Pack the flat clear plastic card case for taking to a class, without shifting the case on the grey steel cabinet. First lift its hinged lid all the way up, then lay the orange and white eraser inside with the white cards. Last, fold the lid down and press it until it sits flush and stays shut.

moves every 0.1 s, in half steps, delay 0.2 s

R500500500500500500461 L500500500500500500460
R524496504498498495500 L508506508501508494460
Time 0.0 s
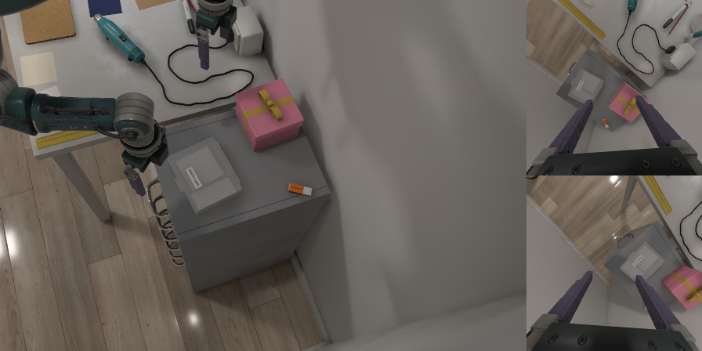C567 R461726343500600500542500591080e406662346 L490714411500600500542500591080e498656466

R561488512496494485500 L520516520500520485460
R590482518495492478500 L530522526502530477460
R596478521495492478500 L532522527502532475460
R597478519495492478500 L530520520502532475462
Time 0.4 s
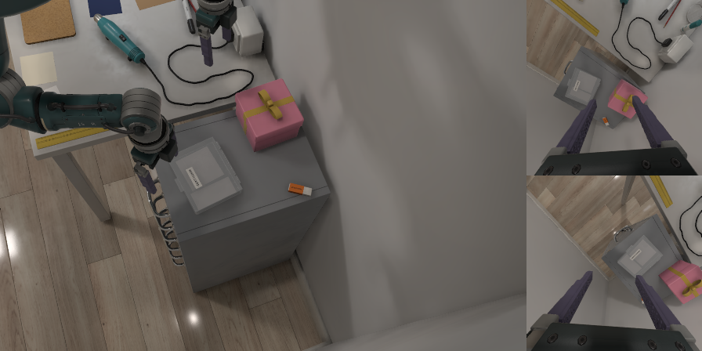C567 R469724344506600498540499592076e409663347 L493716413507600500550497587062e498656467

R597478519494492475500 L528516517502532475500
R597480519494492475500 L524514511502534475500
R596478521494492475500 L521510507502534475500
R598478522494492475500 L519508502500532476500
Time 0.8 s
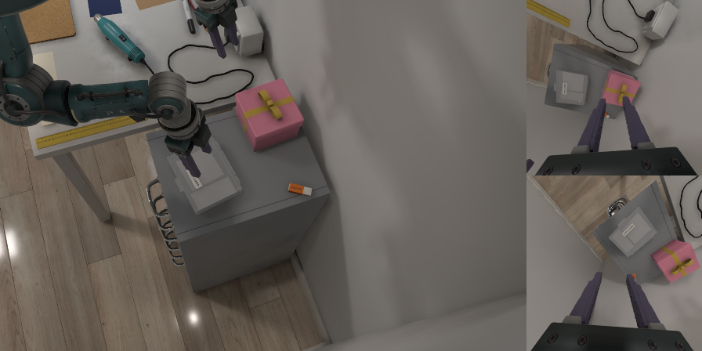C567 R488720348522597495535497594041e419664350 L499720417524597498567485573026e499655471

R596478521494492475500 L515504496500532476500
R596478521495492478500 L512502492502532475500
R597476519495492478500 L510500487502532475500
R596476521494492475500 L505500485502532475500
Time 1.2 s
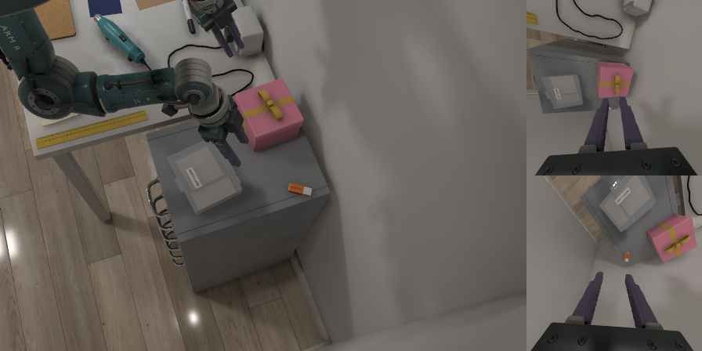C567 R508716352538592492529496596041e429665354 L502721417539592492578472556019e499655473

R596476521494492475500 L500496480502532475500
R594476520494490475500 L495494476502532475500e499502482
R596476521494490475500 L492492473501534474500e500502480
R594476520494492475500 L486490468500534476500
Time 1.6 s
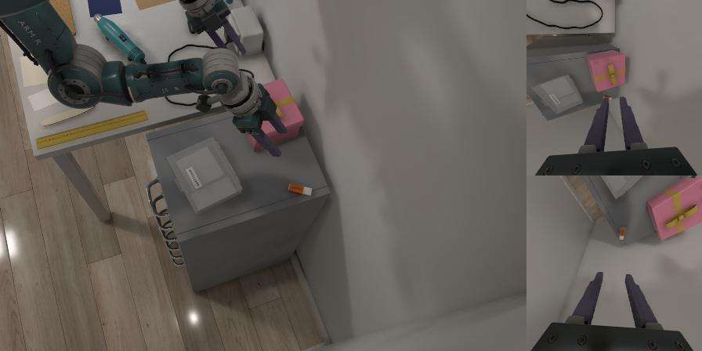C567 R530710357554584491522496598041e442662359 L503720413554582482582454535019e498656470

R596476521495492476500 L482488466502532477500
R572482515495494482500 L478486462502532475500
R535490509 L472488459502532475500
L467486457502532477500
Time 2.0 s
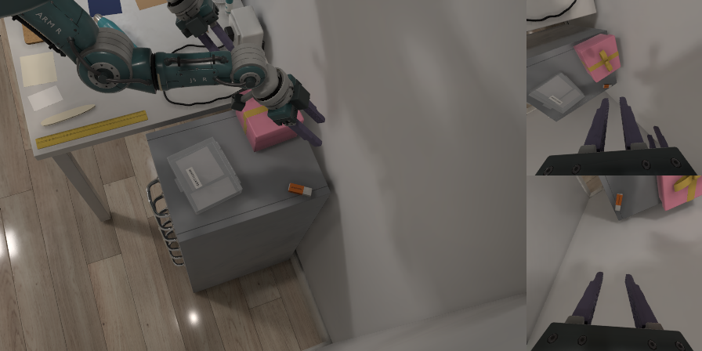C567 R547706360566575491516497599041e450658362 L500718407561574470579442518019e497656467

R498500499501500498500 L464484453502532477500
R498502499 L457482450501534474500e482506457
L450482449501534474500e477508459
L448480449502532475500e467514470
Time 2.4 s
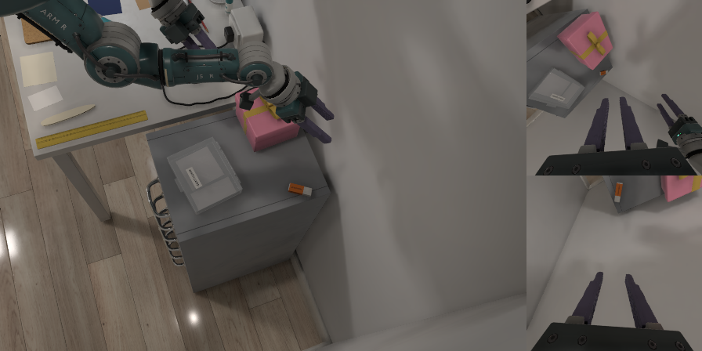C567 R549706361568573491515498599041e453656364 L494715398564563457570429500019e494658460

L443482446502532477500e458522481
L437482444502532477500e456520480
L431482443502532477500e452518479
L426480441502534475500e453514473
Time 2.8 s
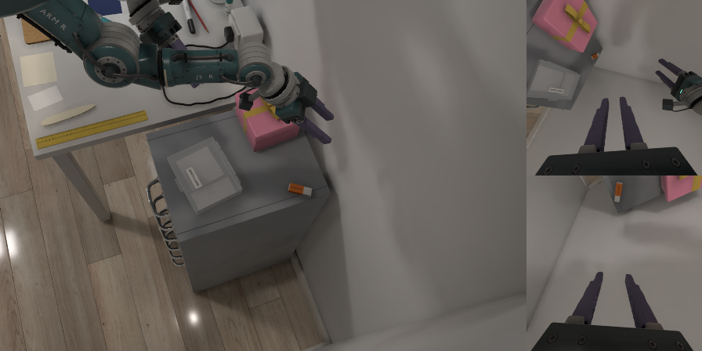C567 R549706361568573491515498599041e453656364 L483712387563553443555418484019e488661453

R500500500 L421482441501534474500e453510468
L418482439501534474500e446510474
L413482439502532477500e438514486
L433486455501524483500e450512495
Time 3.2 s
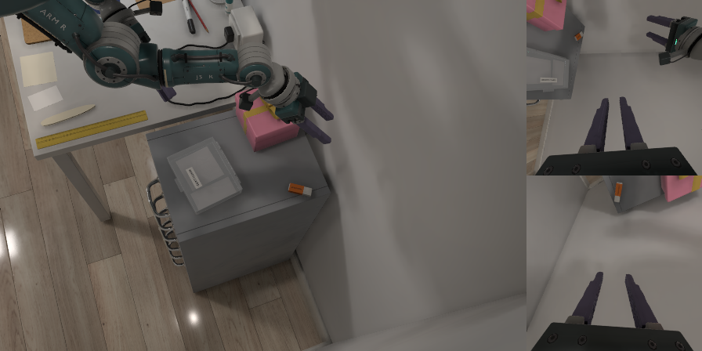C567 R549706361568573491515498599041e453656364 L465708374556541428531409472019e475665447

L464492477500514491500
hold
hold
hold
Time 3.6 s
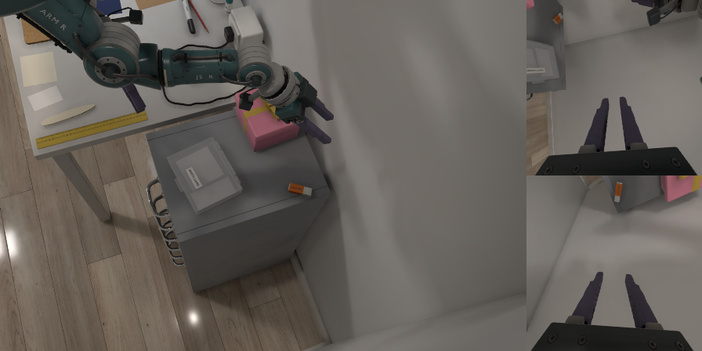C567 R549706361568573491515498599041e453656364 L456706368551537422520407469019e468666446

L502502501
R500506500 L502506501
R500512500e501510498 L500512500e500512500
R500522500e501522498 L500522500e500524500
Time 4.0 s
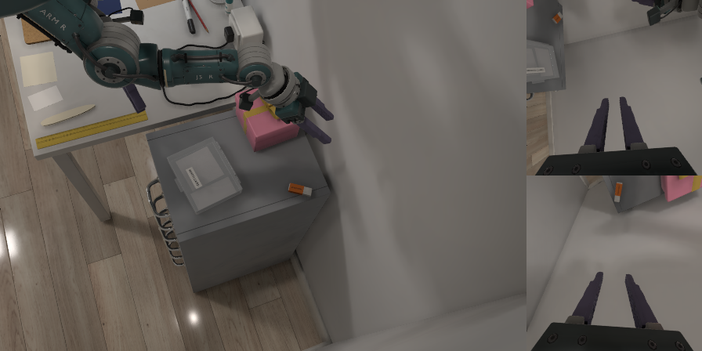C567 R549706361568573491515498599041e453656364 L457706368551537422520407469019e469666446

R500530500e501534498 L500530500e500534500
R500538500e500538500 L500538500e500540500
R500546500e502542501 L500546500e498544499
R500554500e501544503 L500554500e496546500
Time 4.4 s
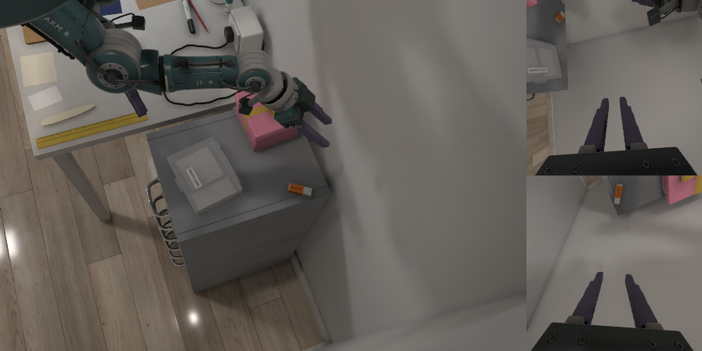C567 R549711361568573491515498599041e453660364 L457711368551537422520407469019e469670446

R500552500e503544503 L500552500e496544500
R500548500e501544503 L498548499e498544499
R500544500e500544500 L500544500e500544500
R500544500e500544500 L500544500e500544500
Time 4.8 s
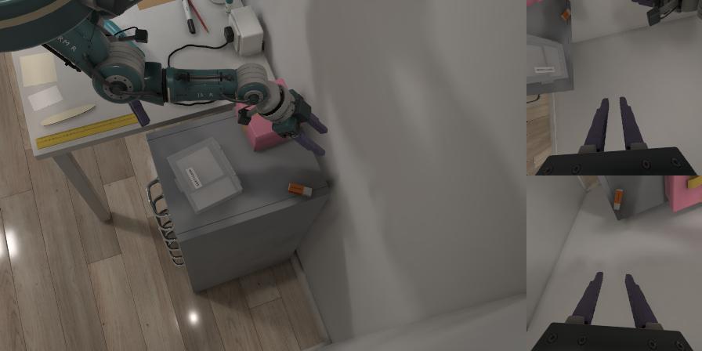C567 R549721361568573491515498599041e453668364 L457721368551537422520407469019e468679446

R500544500e500542500 L500544500e500544500
R500542500e500542500 L500542500e500544500
R500542500e500542500 L499544502e500544500
R500542500e500544500 L499544502e500544500
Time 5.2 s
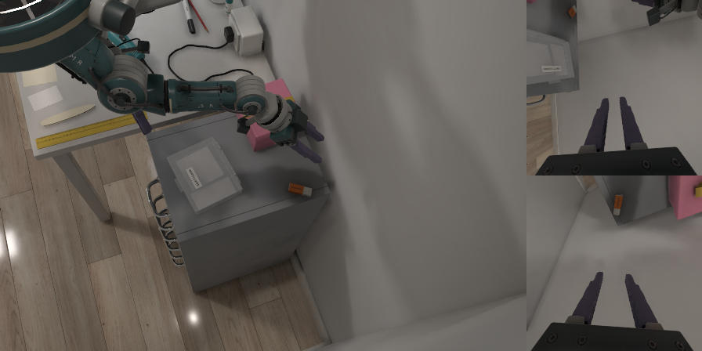C567 R549730361568573491515498599041e453677364 L457730368551537422520407469019e468688446

R500542500e500544500 L500542500e500544500
R500540500e500542500 L500540500e502544501
R500544500e500542500 L500544500e500544500
R500544500e500544500 L500544500e500544500
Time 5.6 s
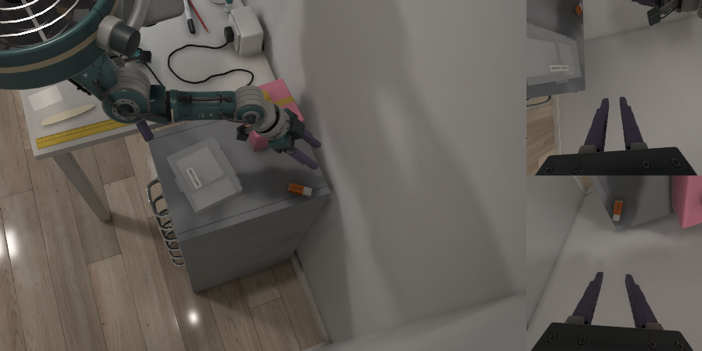C567 R549739361568573491515498599041e453686364 L457739368551537422520407469019e468697446

R500544500e500544500 L500542500e501544498
R500544500e500544500 L500544500e500544500
R500544500e500544500 L500544500e500544500
R500542500e500544500 L500542500e500544500
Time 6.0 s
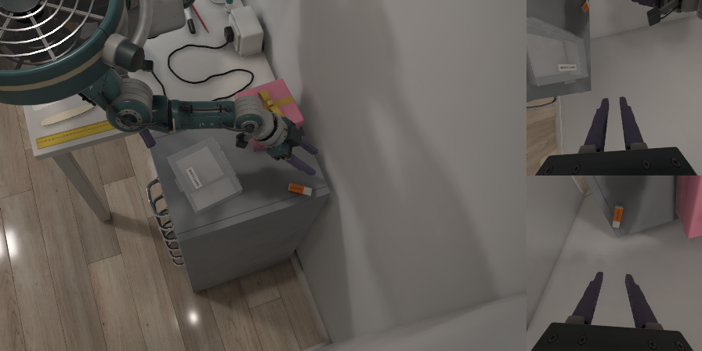C567 R549747361568573491515498599041e453695364 L457747368551537422520407469019e468705446

R500542500e500544500 L500542500e500544500
R500546500e500544500 L500546500e500544500
R500546500e500544500 L500546500e498544499
R500544500e500544500 L500544500e500544500
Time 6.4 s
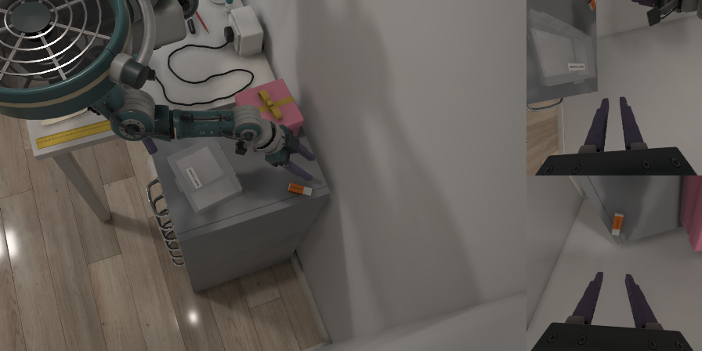C567 R549757361568573491515498599041e453706364 L457757368551537422520407469019e468716446

R500542500e500544500 L500542500e500544500
R500544500e500544500 L500544500e500544500
R500544500e500544500 L500544500e500544500
R500544500e500544500 L500544500e500544500
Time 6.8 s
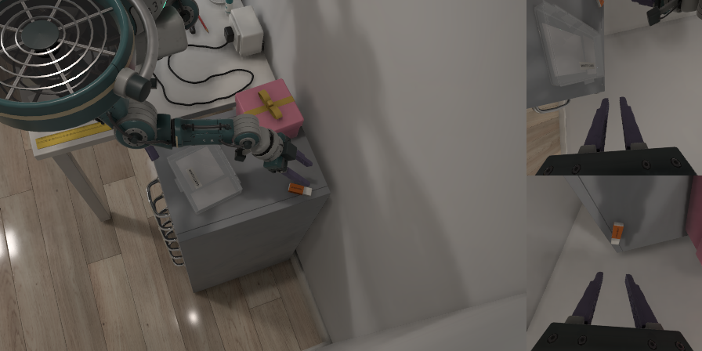C567 R549765361568573491515498599041e453713364 L457765368551537422520407469019e468723446

R500542500e500544500 L500542500e501544498
R500542500e501542498 L500542500e501544498
R500538500e501544498 L500540500e503544499
R500532500e499544497 L500534500e504544500
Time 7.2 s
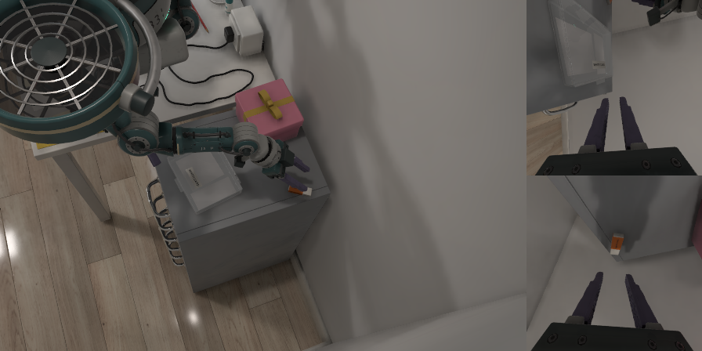C567 R549774361568573491515498599041e453722364 L457774368551537422520407469019e468732446

R500524500e499536497 L500524500e504534500
R500516500e501520498 L500514500e503520499
hold
hold
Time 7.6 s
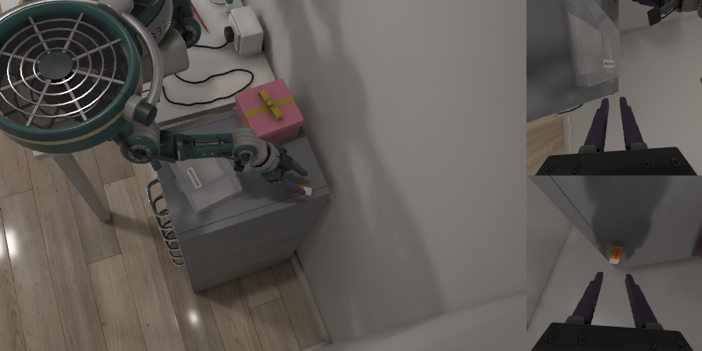C567 R549780361568573491515498599041e453730364 L457780368551537422520407469019e469740446

R500506500
R500532500500502500500
R502558501502506501500
R499560502
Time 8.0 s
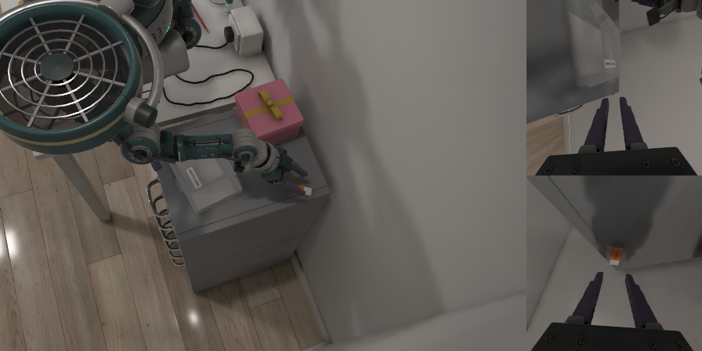C567 R549781361568573491515498599041e453731364 L457780368551537422520407469019e469741446

R499544502
R498522499
R500508500
hold
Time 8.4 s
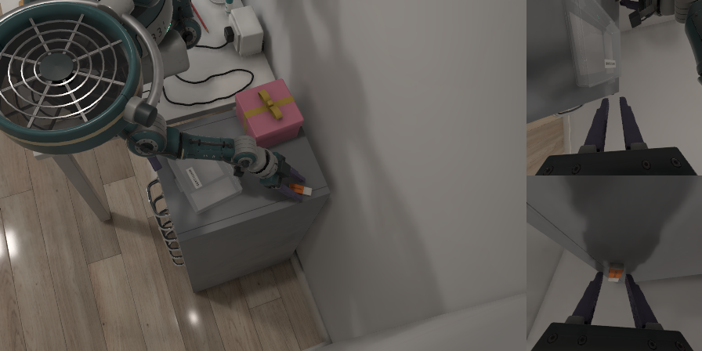C567 R549792361567573490518497598041e456729367 L456780368551537422520407469019e469741446

R500500500500500500460
hold
hold
hold
hold
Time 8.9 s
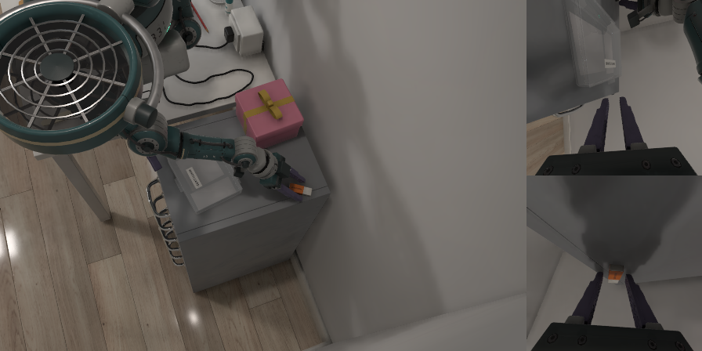C567 R549792361567573490518497598037e456729368 L457781368551537422520407469019e469741446

hold
hold
hold
R498468499
R494438495499498502500
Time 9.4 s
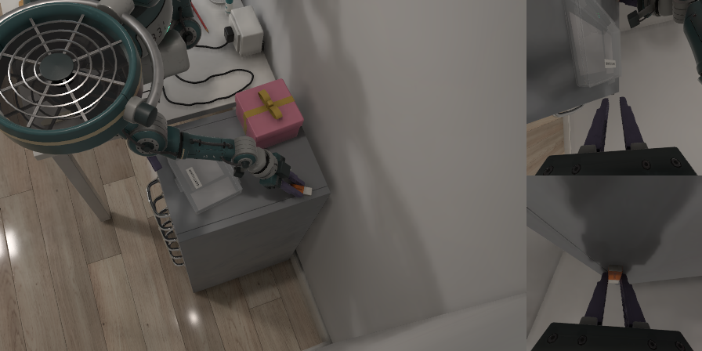C567 R549792361567573490518497598020e456729368 L457781368551537422520407469019e469741446

R475432482500488500500 L501500498
R453448468498476499500
R431464454498466499500
R418472448498460499500
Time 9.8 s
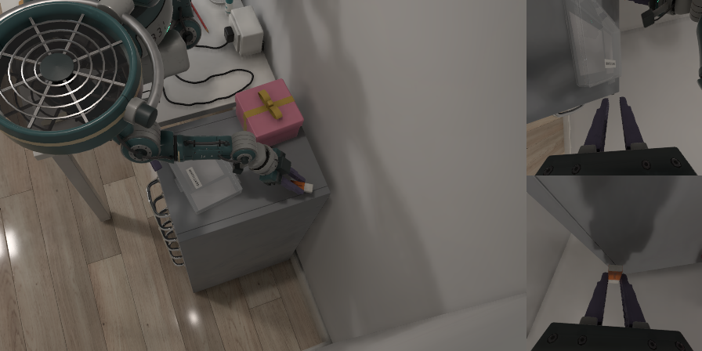C567 R547782360567574492515497599020e452732363 L457781368551537422520407469019e469741446

R411478443500458500500
R411480443499458502500
R411478443499458502500
R410476442500456500500
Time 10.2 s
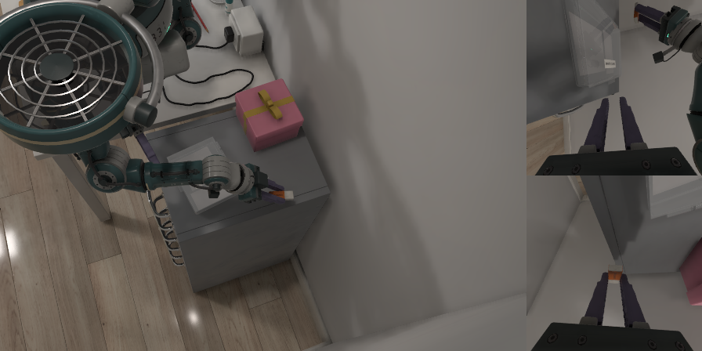C567 R532776350568573508490499600020e435733346 L457781368550537422520407469019e469741446

R408478441500456500500
R415478445498460499500
R446486465498474499500
R476494485
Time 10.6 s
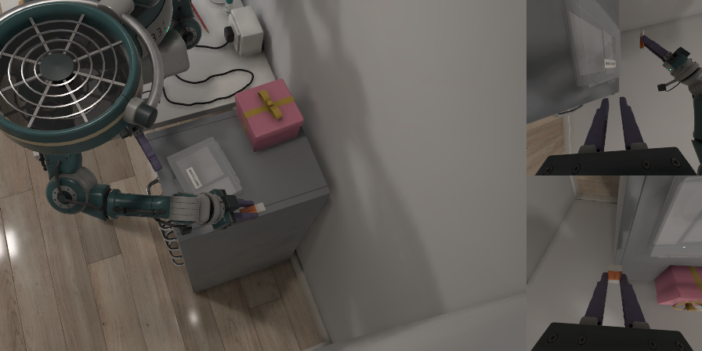C567 R514772339562574526462499592020e421725333 L457781368550537422520407469019e469741446

hold
R501500498
hold
hold
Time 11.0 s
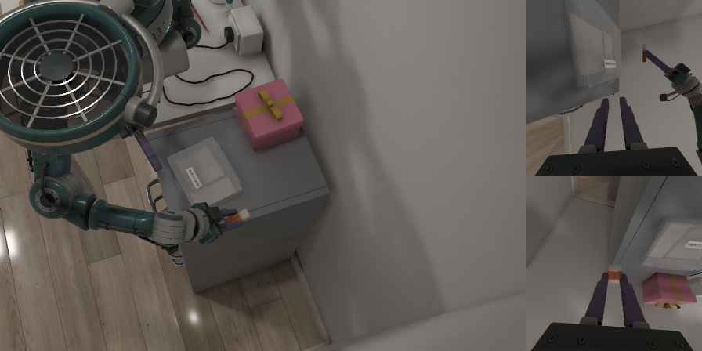C567 R506770334559574533451500587020e417722330 L457781368551537422520407469019e469741446

L521514487
L541526477
L545528472
L535522476
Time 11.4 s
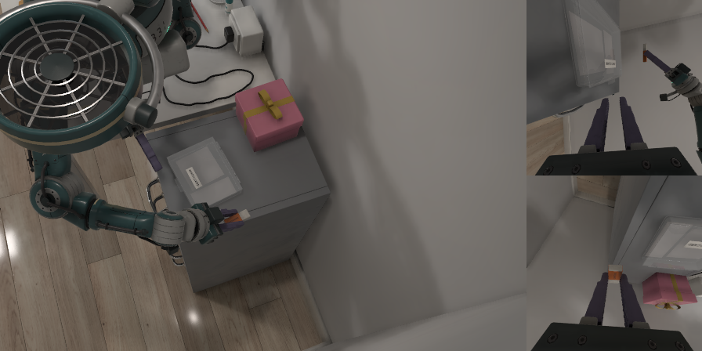C567 R506770334559574533452500587020e418722330 L458781367551537422520407469019e469741446

L527518479
L523514482
L516504489
L506492496498500504500
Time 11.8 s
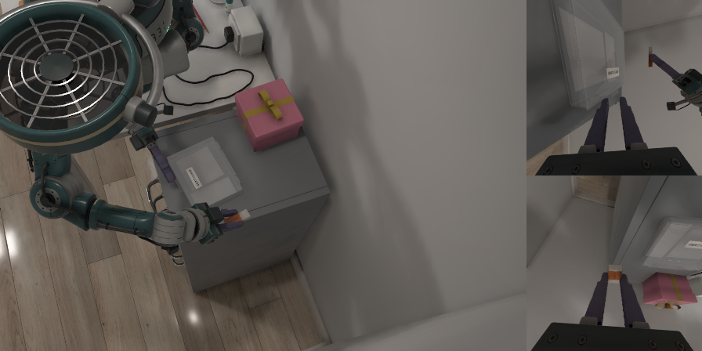C567 R507770334559574533452500588020e418722330 L466786362551537422520407469019e471740444

L502476501488500508500
L501464503476498514500
L505456504470498517500
L506454505467496520500
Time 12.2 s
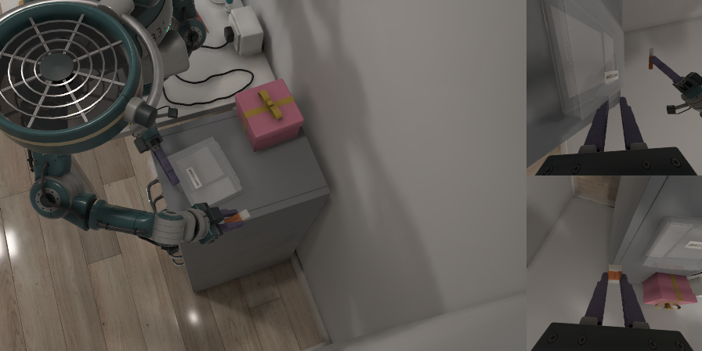C567 R507770334559574533452500588020e418722330 L468785361550536421523407472020e473739444

L510454507465496519500e521498516
L512454508465494519500
L516454509468494523500
L519454511471494526500
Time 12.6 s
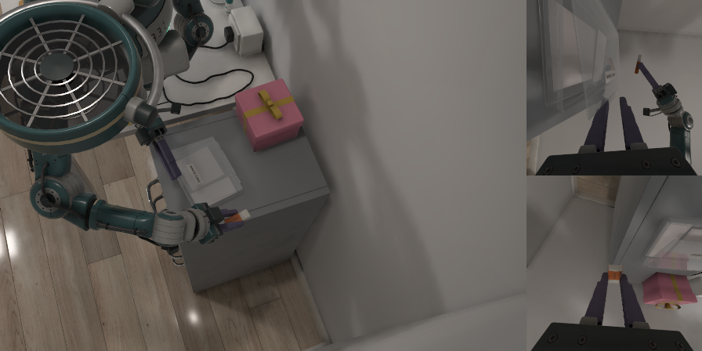C567 R507770334559574533452500588020e418722330 L469776362548525416536407493020e477740448

L523456512474496528500
L525456513477498531500
L528458515479498532500
L530460516478498534500
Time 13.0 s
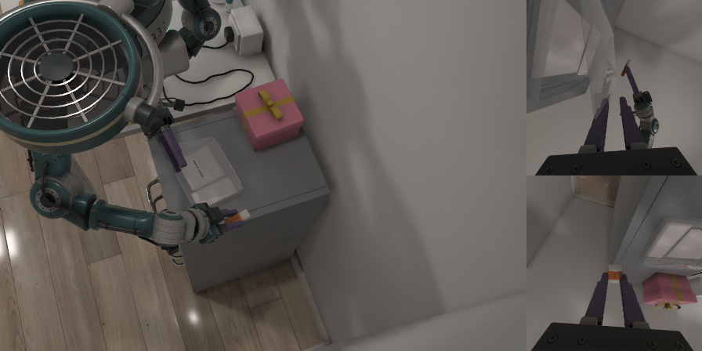C567 R507770334559574533452500588020e418722330 L472767364547516413552415513020e482739452

L533464519478498534500e535486531
L535466520476498533500e535484531
L537470521477496531500
L539472522477494531500
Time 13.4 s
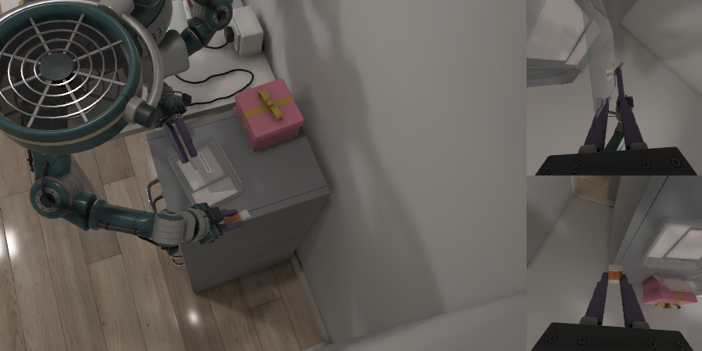C567 R506770334559574533452500588020e418722330 L478759367545514412570433525020e489737459

L540476522477492531500
L542480523477490531500
L542482523478490530500
L541486525478490530500
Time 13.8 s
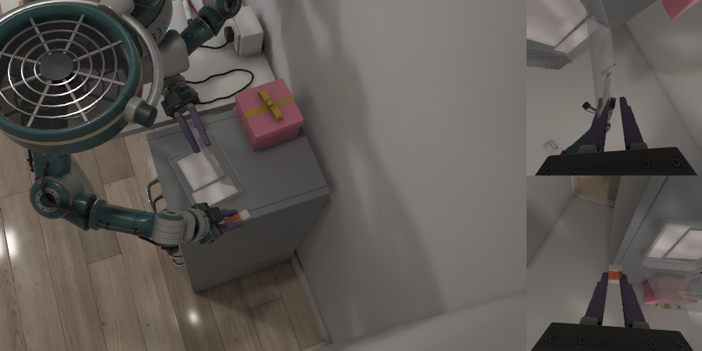C567 R507770334559574533452500588020e418722330 L486753372545510411581455536020e494734466

L543490526479488532500
L543494526479488532500
L543498526479488532500e508490526
L543500526482488531500
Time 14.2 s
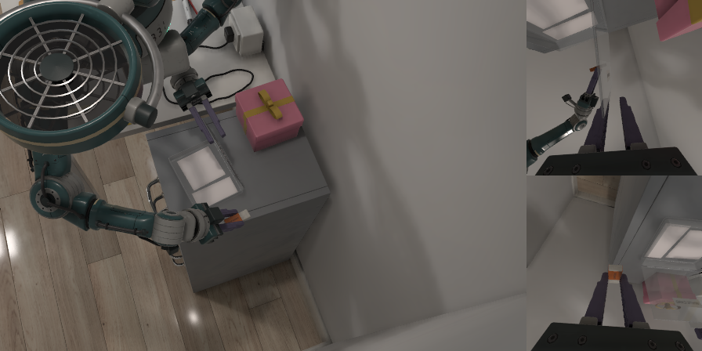C567 R507770334559574533452500588020e418722330 L496750377550507414586483549020e495732475

L544502524483488534500
L542506523483488534500
L539508522485490528500
L529510517488492521500
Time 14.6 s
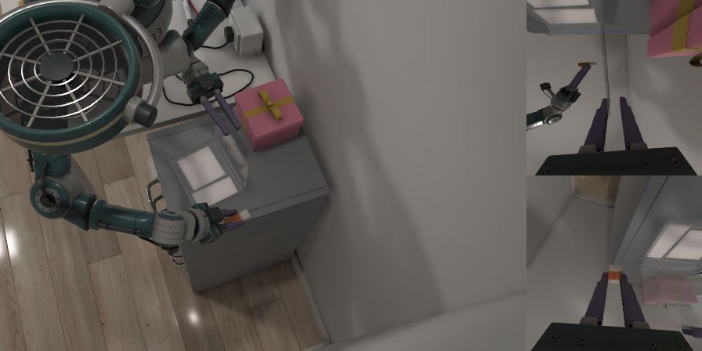C567 R507770334559574533452500588020e418722330 L503750382555508417583506555020e497731478

L517506512494494513500
L505502504498498505500
L500500500
hold
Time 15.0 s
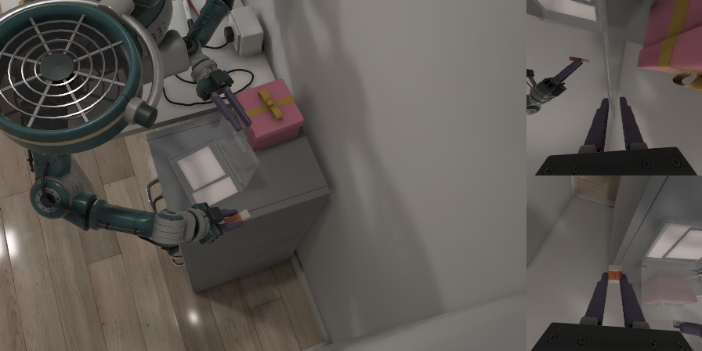C567 R507770334559574533452500588020e418722330 L509752385558510419577524559019e496730482

hold
R477508536
R456516575
R441520598
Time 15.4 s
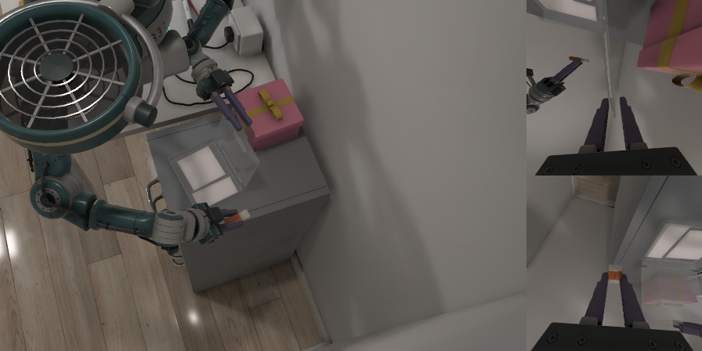C567 R506770334559574532452500588020e418722330 L509751385558510419577524559019e497730482

R444518597
R444518597
R444520596
R450526587
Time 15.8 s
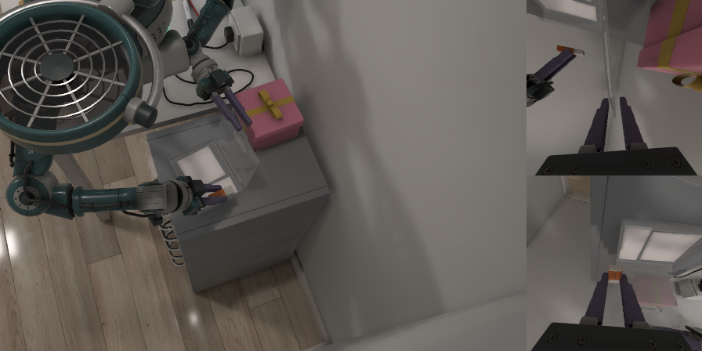C567 R495774353559574532452501588020e406723331 L509751385558510419577524559019e497730482

R458534575
R472556549
R486572522
R496562505
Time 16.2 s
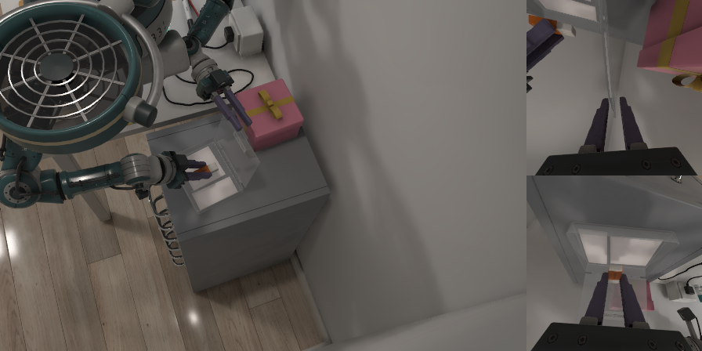C567 R486780369559574532452500588020e398726336 L509752385558510419577524559019e497730482

R500540500500500500513
R500518500
hold
hold
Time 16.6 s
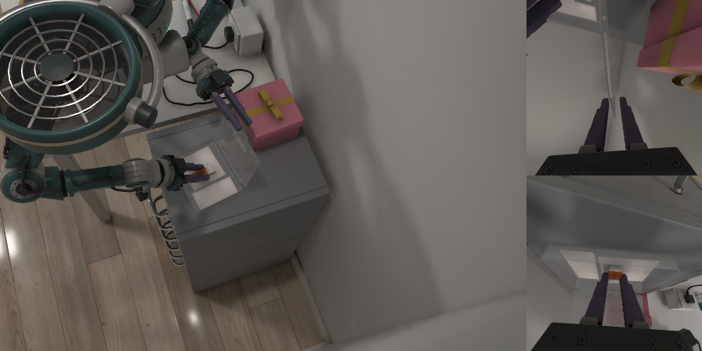C567 R485791371560573533452500587020e397730340 L509752385558510419577524559019e496730482

hold
hold
hold
hold
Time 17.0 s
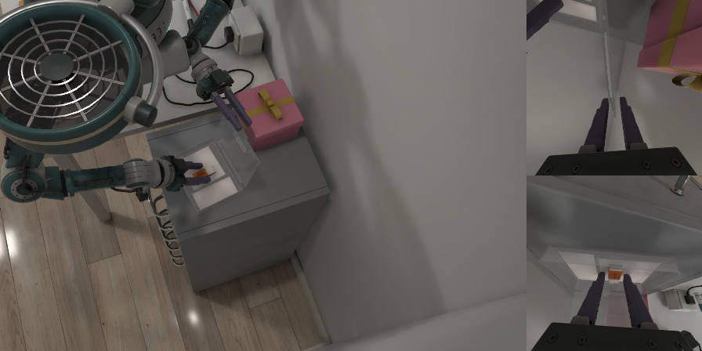C567 R485791371559573533452500588033e397730341 L509752385558510419577524559019e496730482

R501468498
R500438491
R495428467
R490436443e488442453
R487444422e488426449
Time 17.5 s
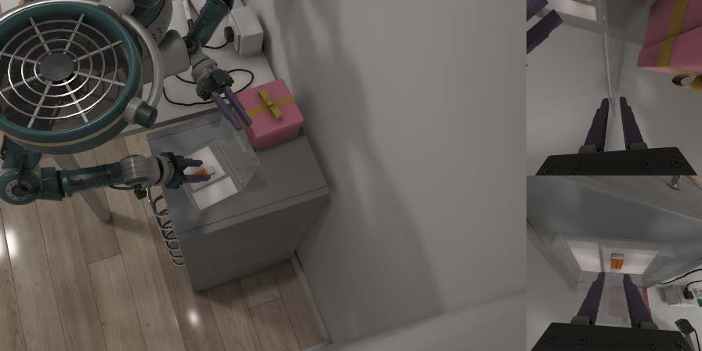C567 R485783370560573533452500588033e397728339 L509751385558510419577524559019e497730482

R485446410e488412449
R484448403e492406455
R486448404
R486448404
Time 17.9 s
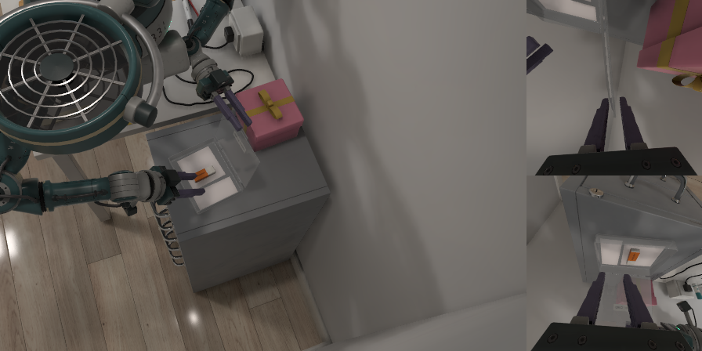C567 R482772354559574533452500588033e394713329 L509752385558510419577524559019e497730482

R487450411
R492468444
R499486478
hold
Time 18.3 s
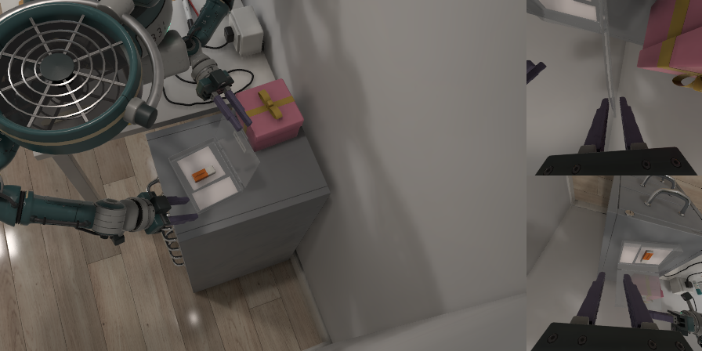C567 R479762335559574532452500587033e393695322 L509751385558510419577524559019e497730482

hold
hold
L486498492506504487500
L472498483514508473500
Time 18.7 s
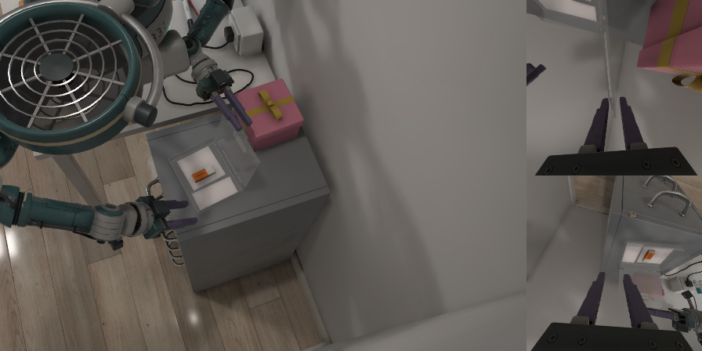C567 R479761334559573533452500587033e394692322 L509752385558510419577524559019e497730482

L460496476517510466500
L459494475518512464500e501506472
L457496474520512465500e502504470
L457500474520512465500e500504470
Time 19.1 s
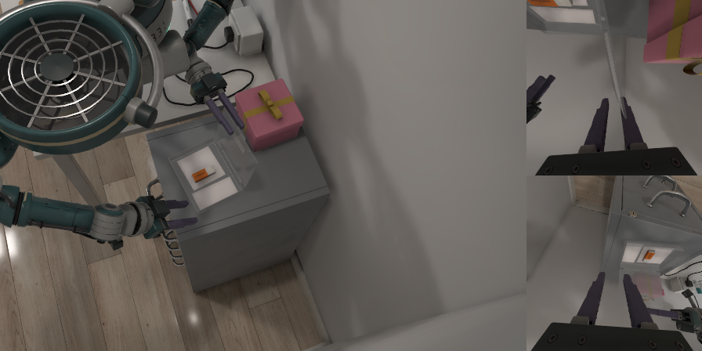C567 R479761334559573533452500588033e394692322 L502751381555507417584502555020e496731478

L455504473521512468500
L455506473521512468500
L455510473523512469500
L457514474523512469500
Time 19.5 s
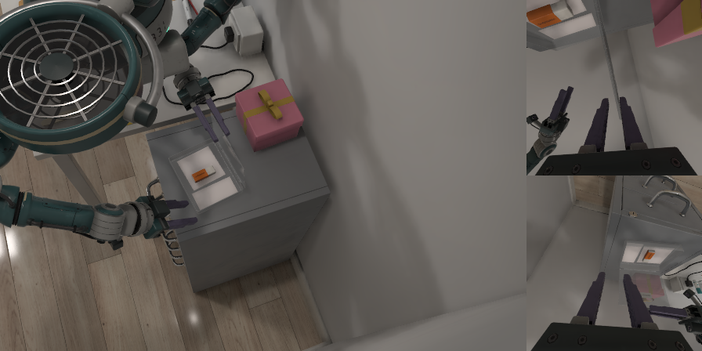C567 R479761334559573533452500588033e394693322 L495751377550507414585477547019e496732473

L456518476524512467500
L458522477524510467500
L460526478524506467500e483510460
L461530478524504467500e477512457
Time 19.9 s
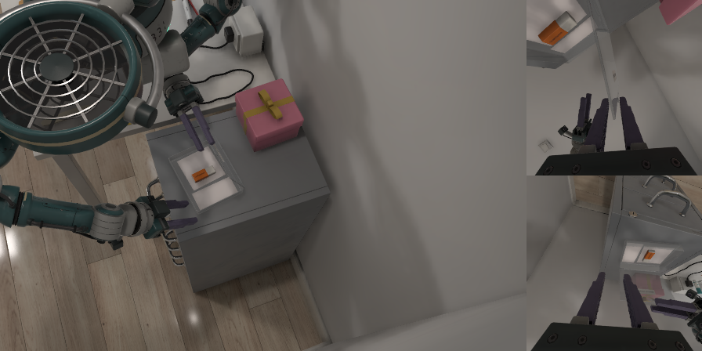C567 R479761334559573533452500588033e394693322 L486754372545510411580451535019e494734467

L463532479522502466500e472512459
L465536480522502466500
L469538482522502466500
L470542484524502467500
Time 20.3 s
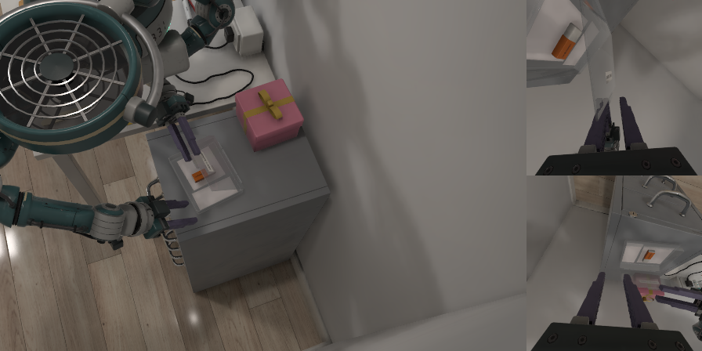C567 R479761334559573533452500588033e394693322 L478760367546513412566429524019e489737459

L473544486524502467500
L475546487525504469500
L479546488529506474500
L483546490532506477500
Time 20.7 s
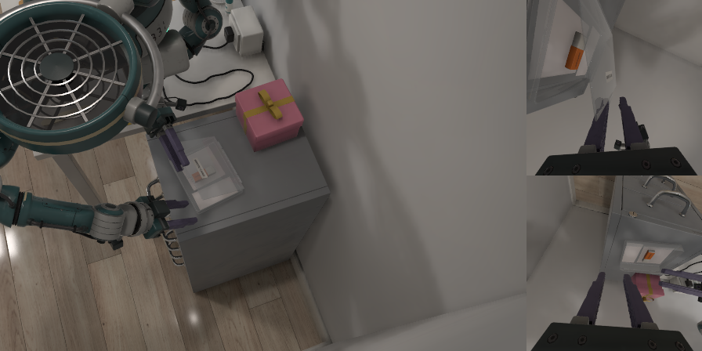C567 R479761334559574533452500588033e394693322 L473769364548516414547413511020e482739453

L486548492536506479500
L488548492536506479500e485498474
L494548495535504481500
R500500500 L495546496532502482500
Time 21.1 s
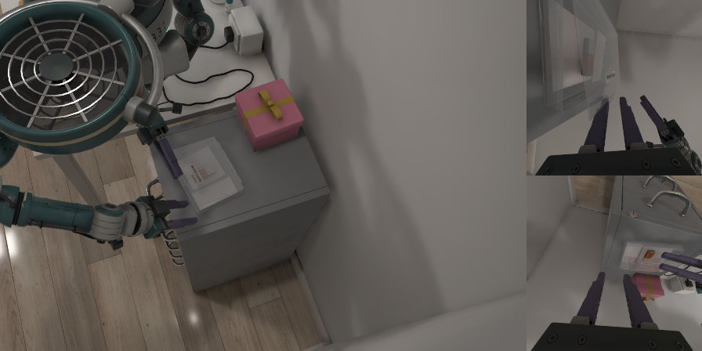C567 R479761334559573533452500588033e394693322 L469779362548528417530406485020e476739447

L493536497525500487500
L488522492514500493500
L486500487510500502500
L488478482510500507500
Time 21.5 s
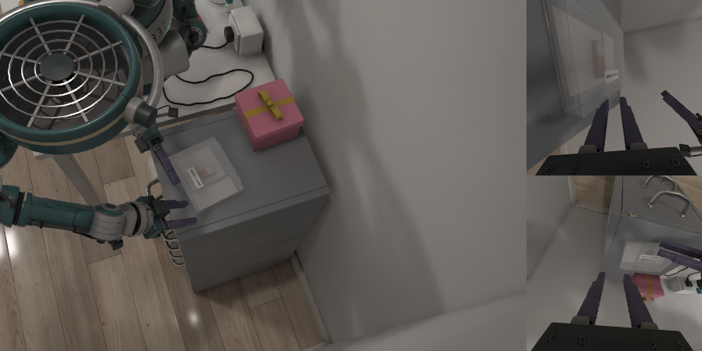C567 R479761334559573533452500588033e394692322 L468786361551537422521407469019e472739444

L509458484515500511500
L532450492517500512500
L547466508514500508500
L546492518
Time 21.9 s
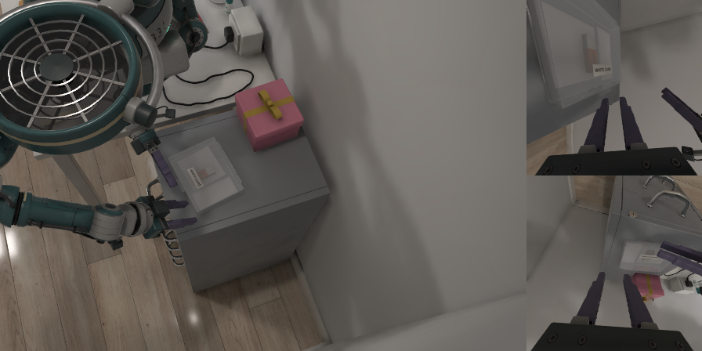C567 R479761334559573533452500588033e394692322 L467781358549546426526411462019e473738441

L529514517
L514524508
L502524501e496500498
L500518500
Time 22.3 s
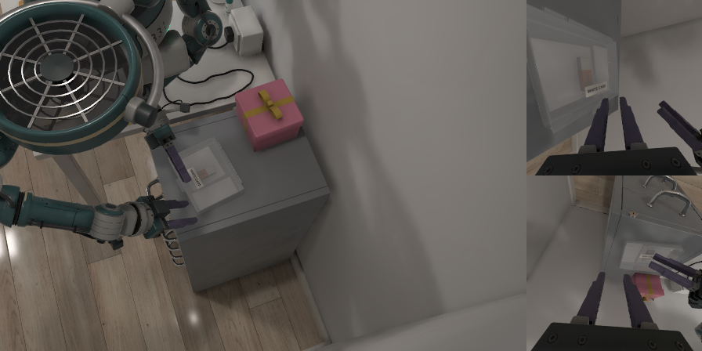C567 R479761334559573533452500588033e394692322 L475780361547551428528414458019e482736445

hold
hold
hold
L500496500
L499484502500500500500
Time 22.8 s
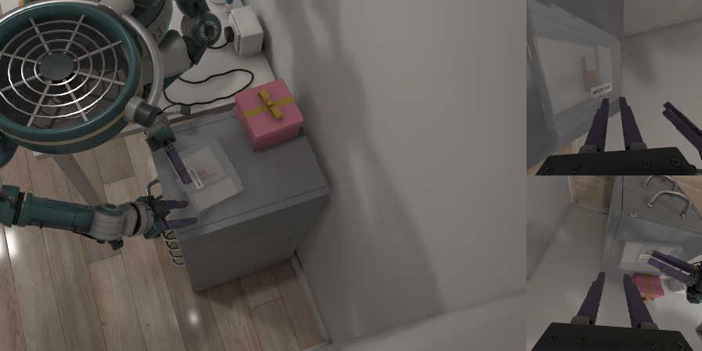C567 R479761334559573533452500588033e394692322 L475782360548550428527413458019e481736444

L494466508491500496500
L490454517483500490500
L480448535477500488500
L471448551477500488540
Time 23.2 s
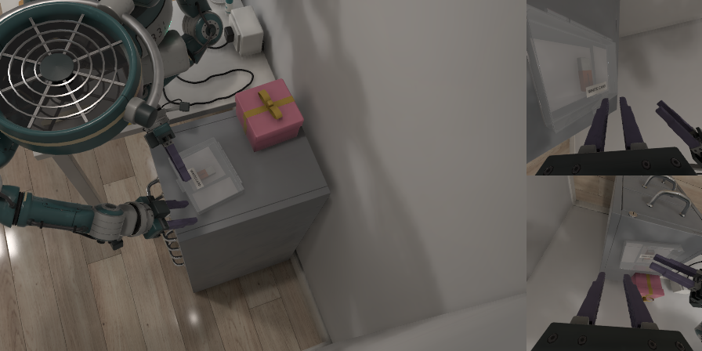C567 R479761334559573533452500588033e394692322 L474778362548547426526411461019e482736445

L465450563477500488500
L462452571478500486500
L458454575479500488500e480520550
L459458572481500489500e469524561
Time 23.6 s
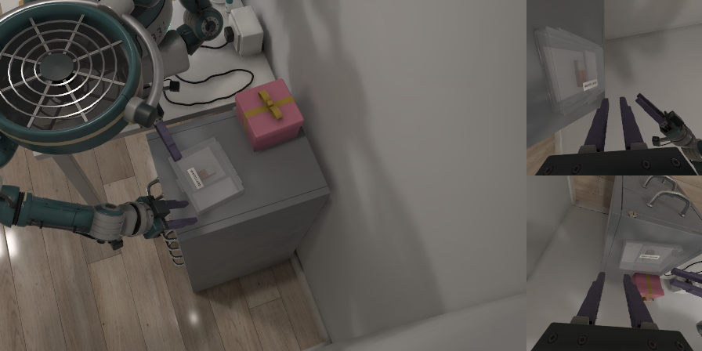C567 R479761334559573533452500587033e394692322 L469768372551530420518405475023e482739451

L474470548486498492500e473518547
L489488519
hold
hold
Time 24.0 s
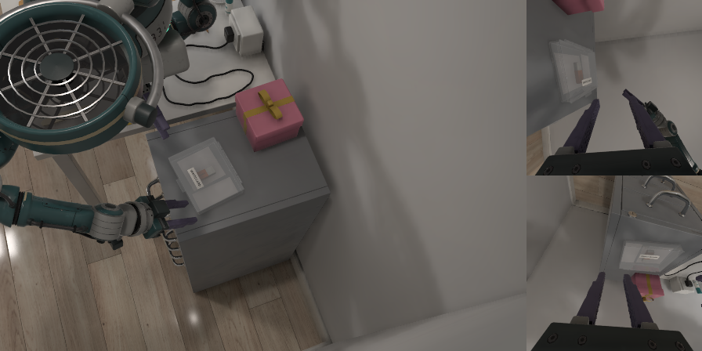C567 R479761334559573533452500587033e394692322 L462760384553518417512402486059e478742462

L500500500
hold
hold
hold
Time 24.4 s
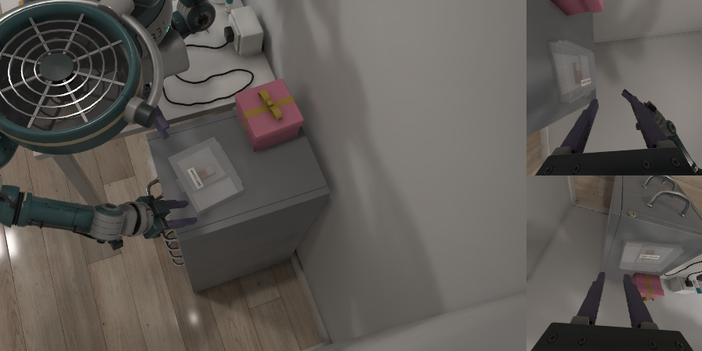C567 R479761334559573533452500588033e394692322 L462760384553518417512402486059e477743462

hold
hold
hold
hold
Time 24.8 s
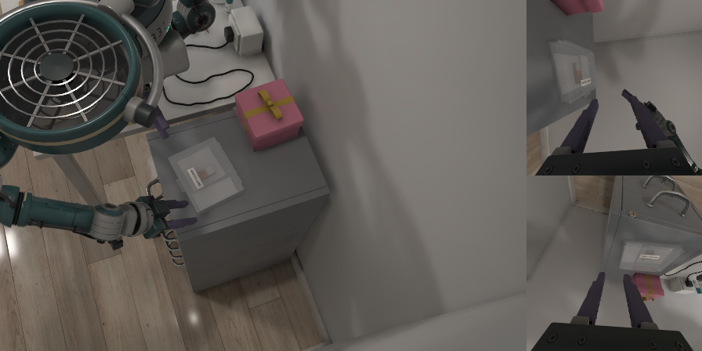C567 R479761334559573533452500588033e394692322 L462760384553518417512402486059e477743462

done
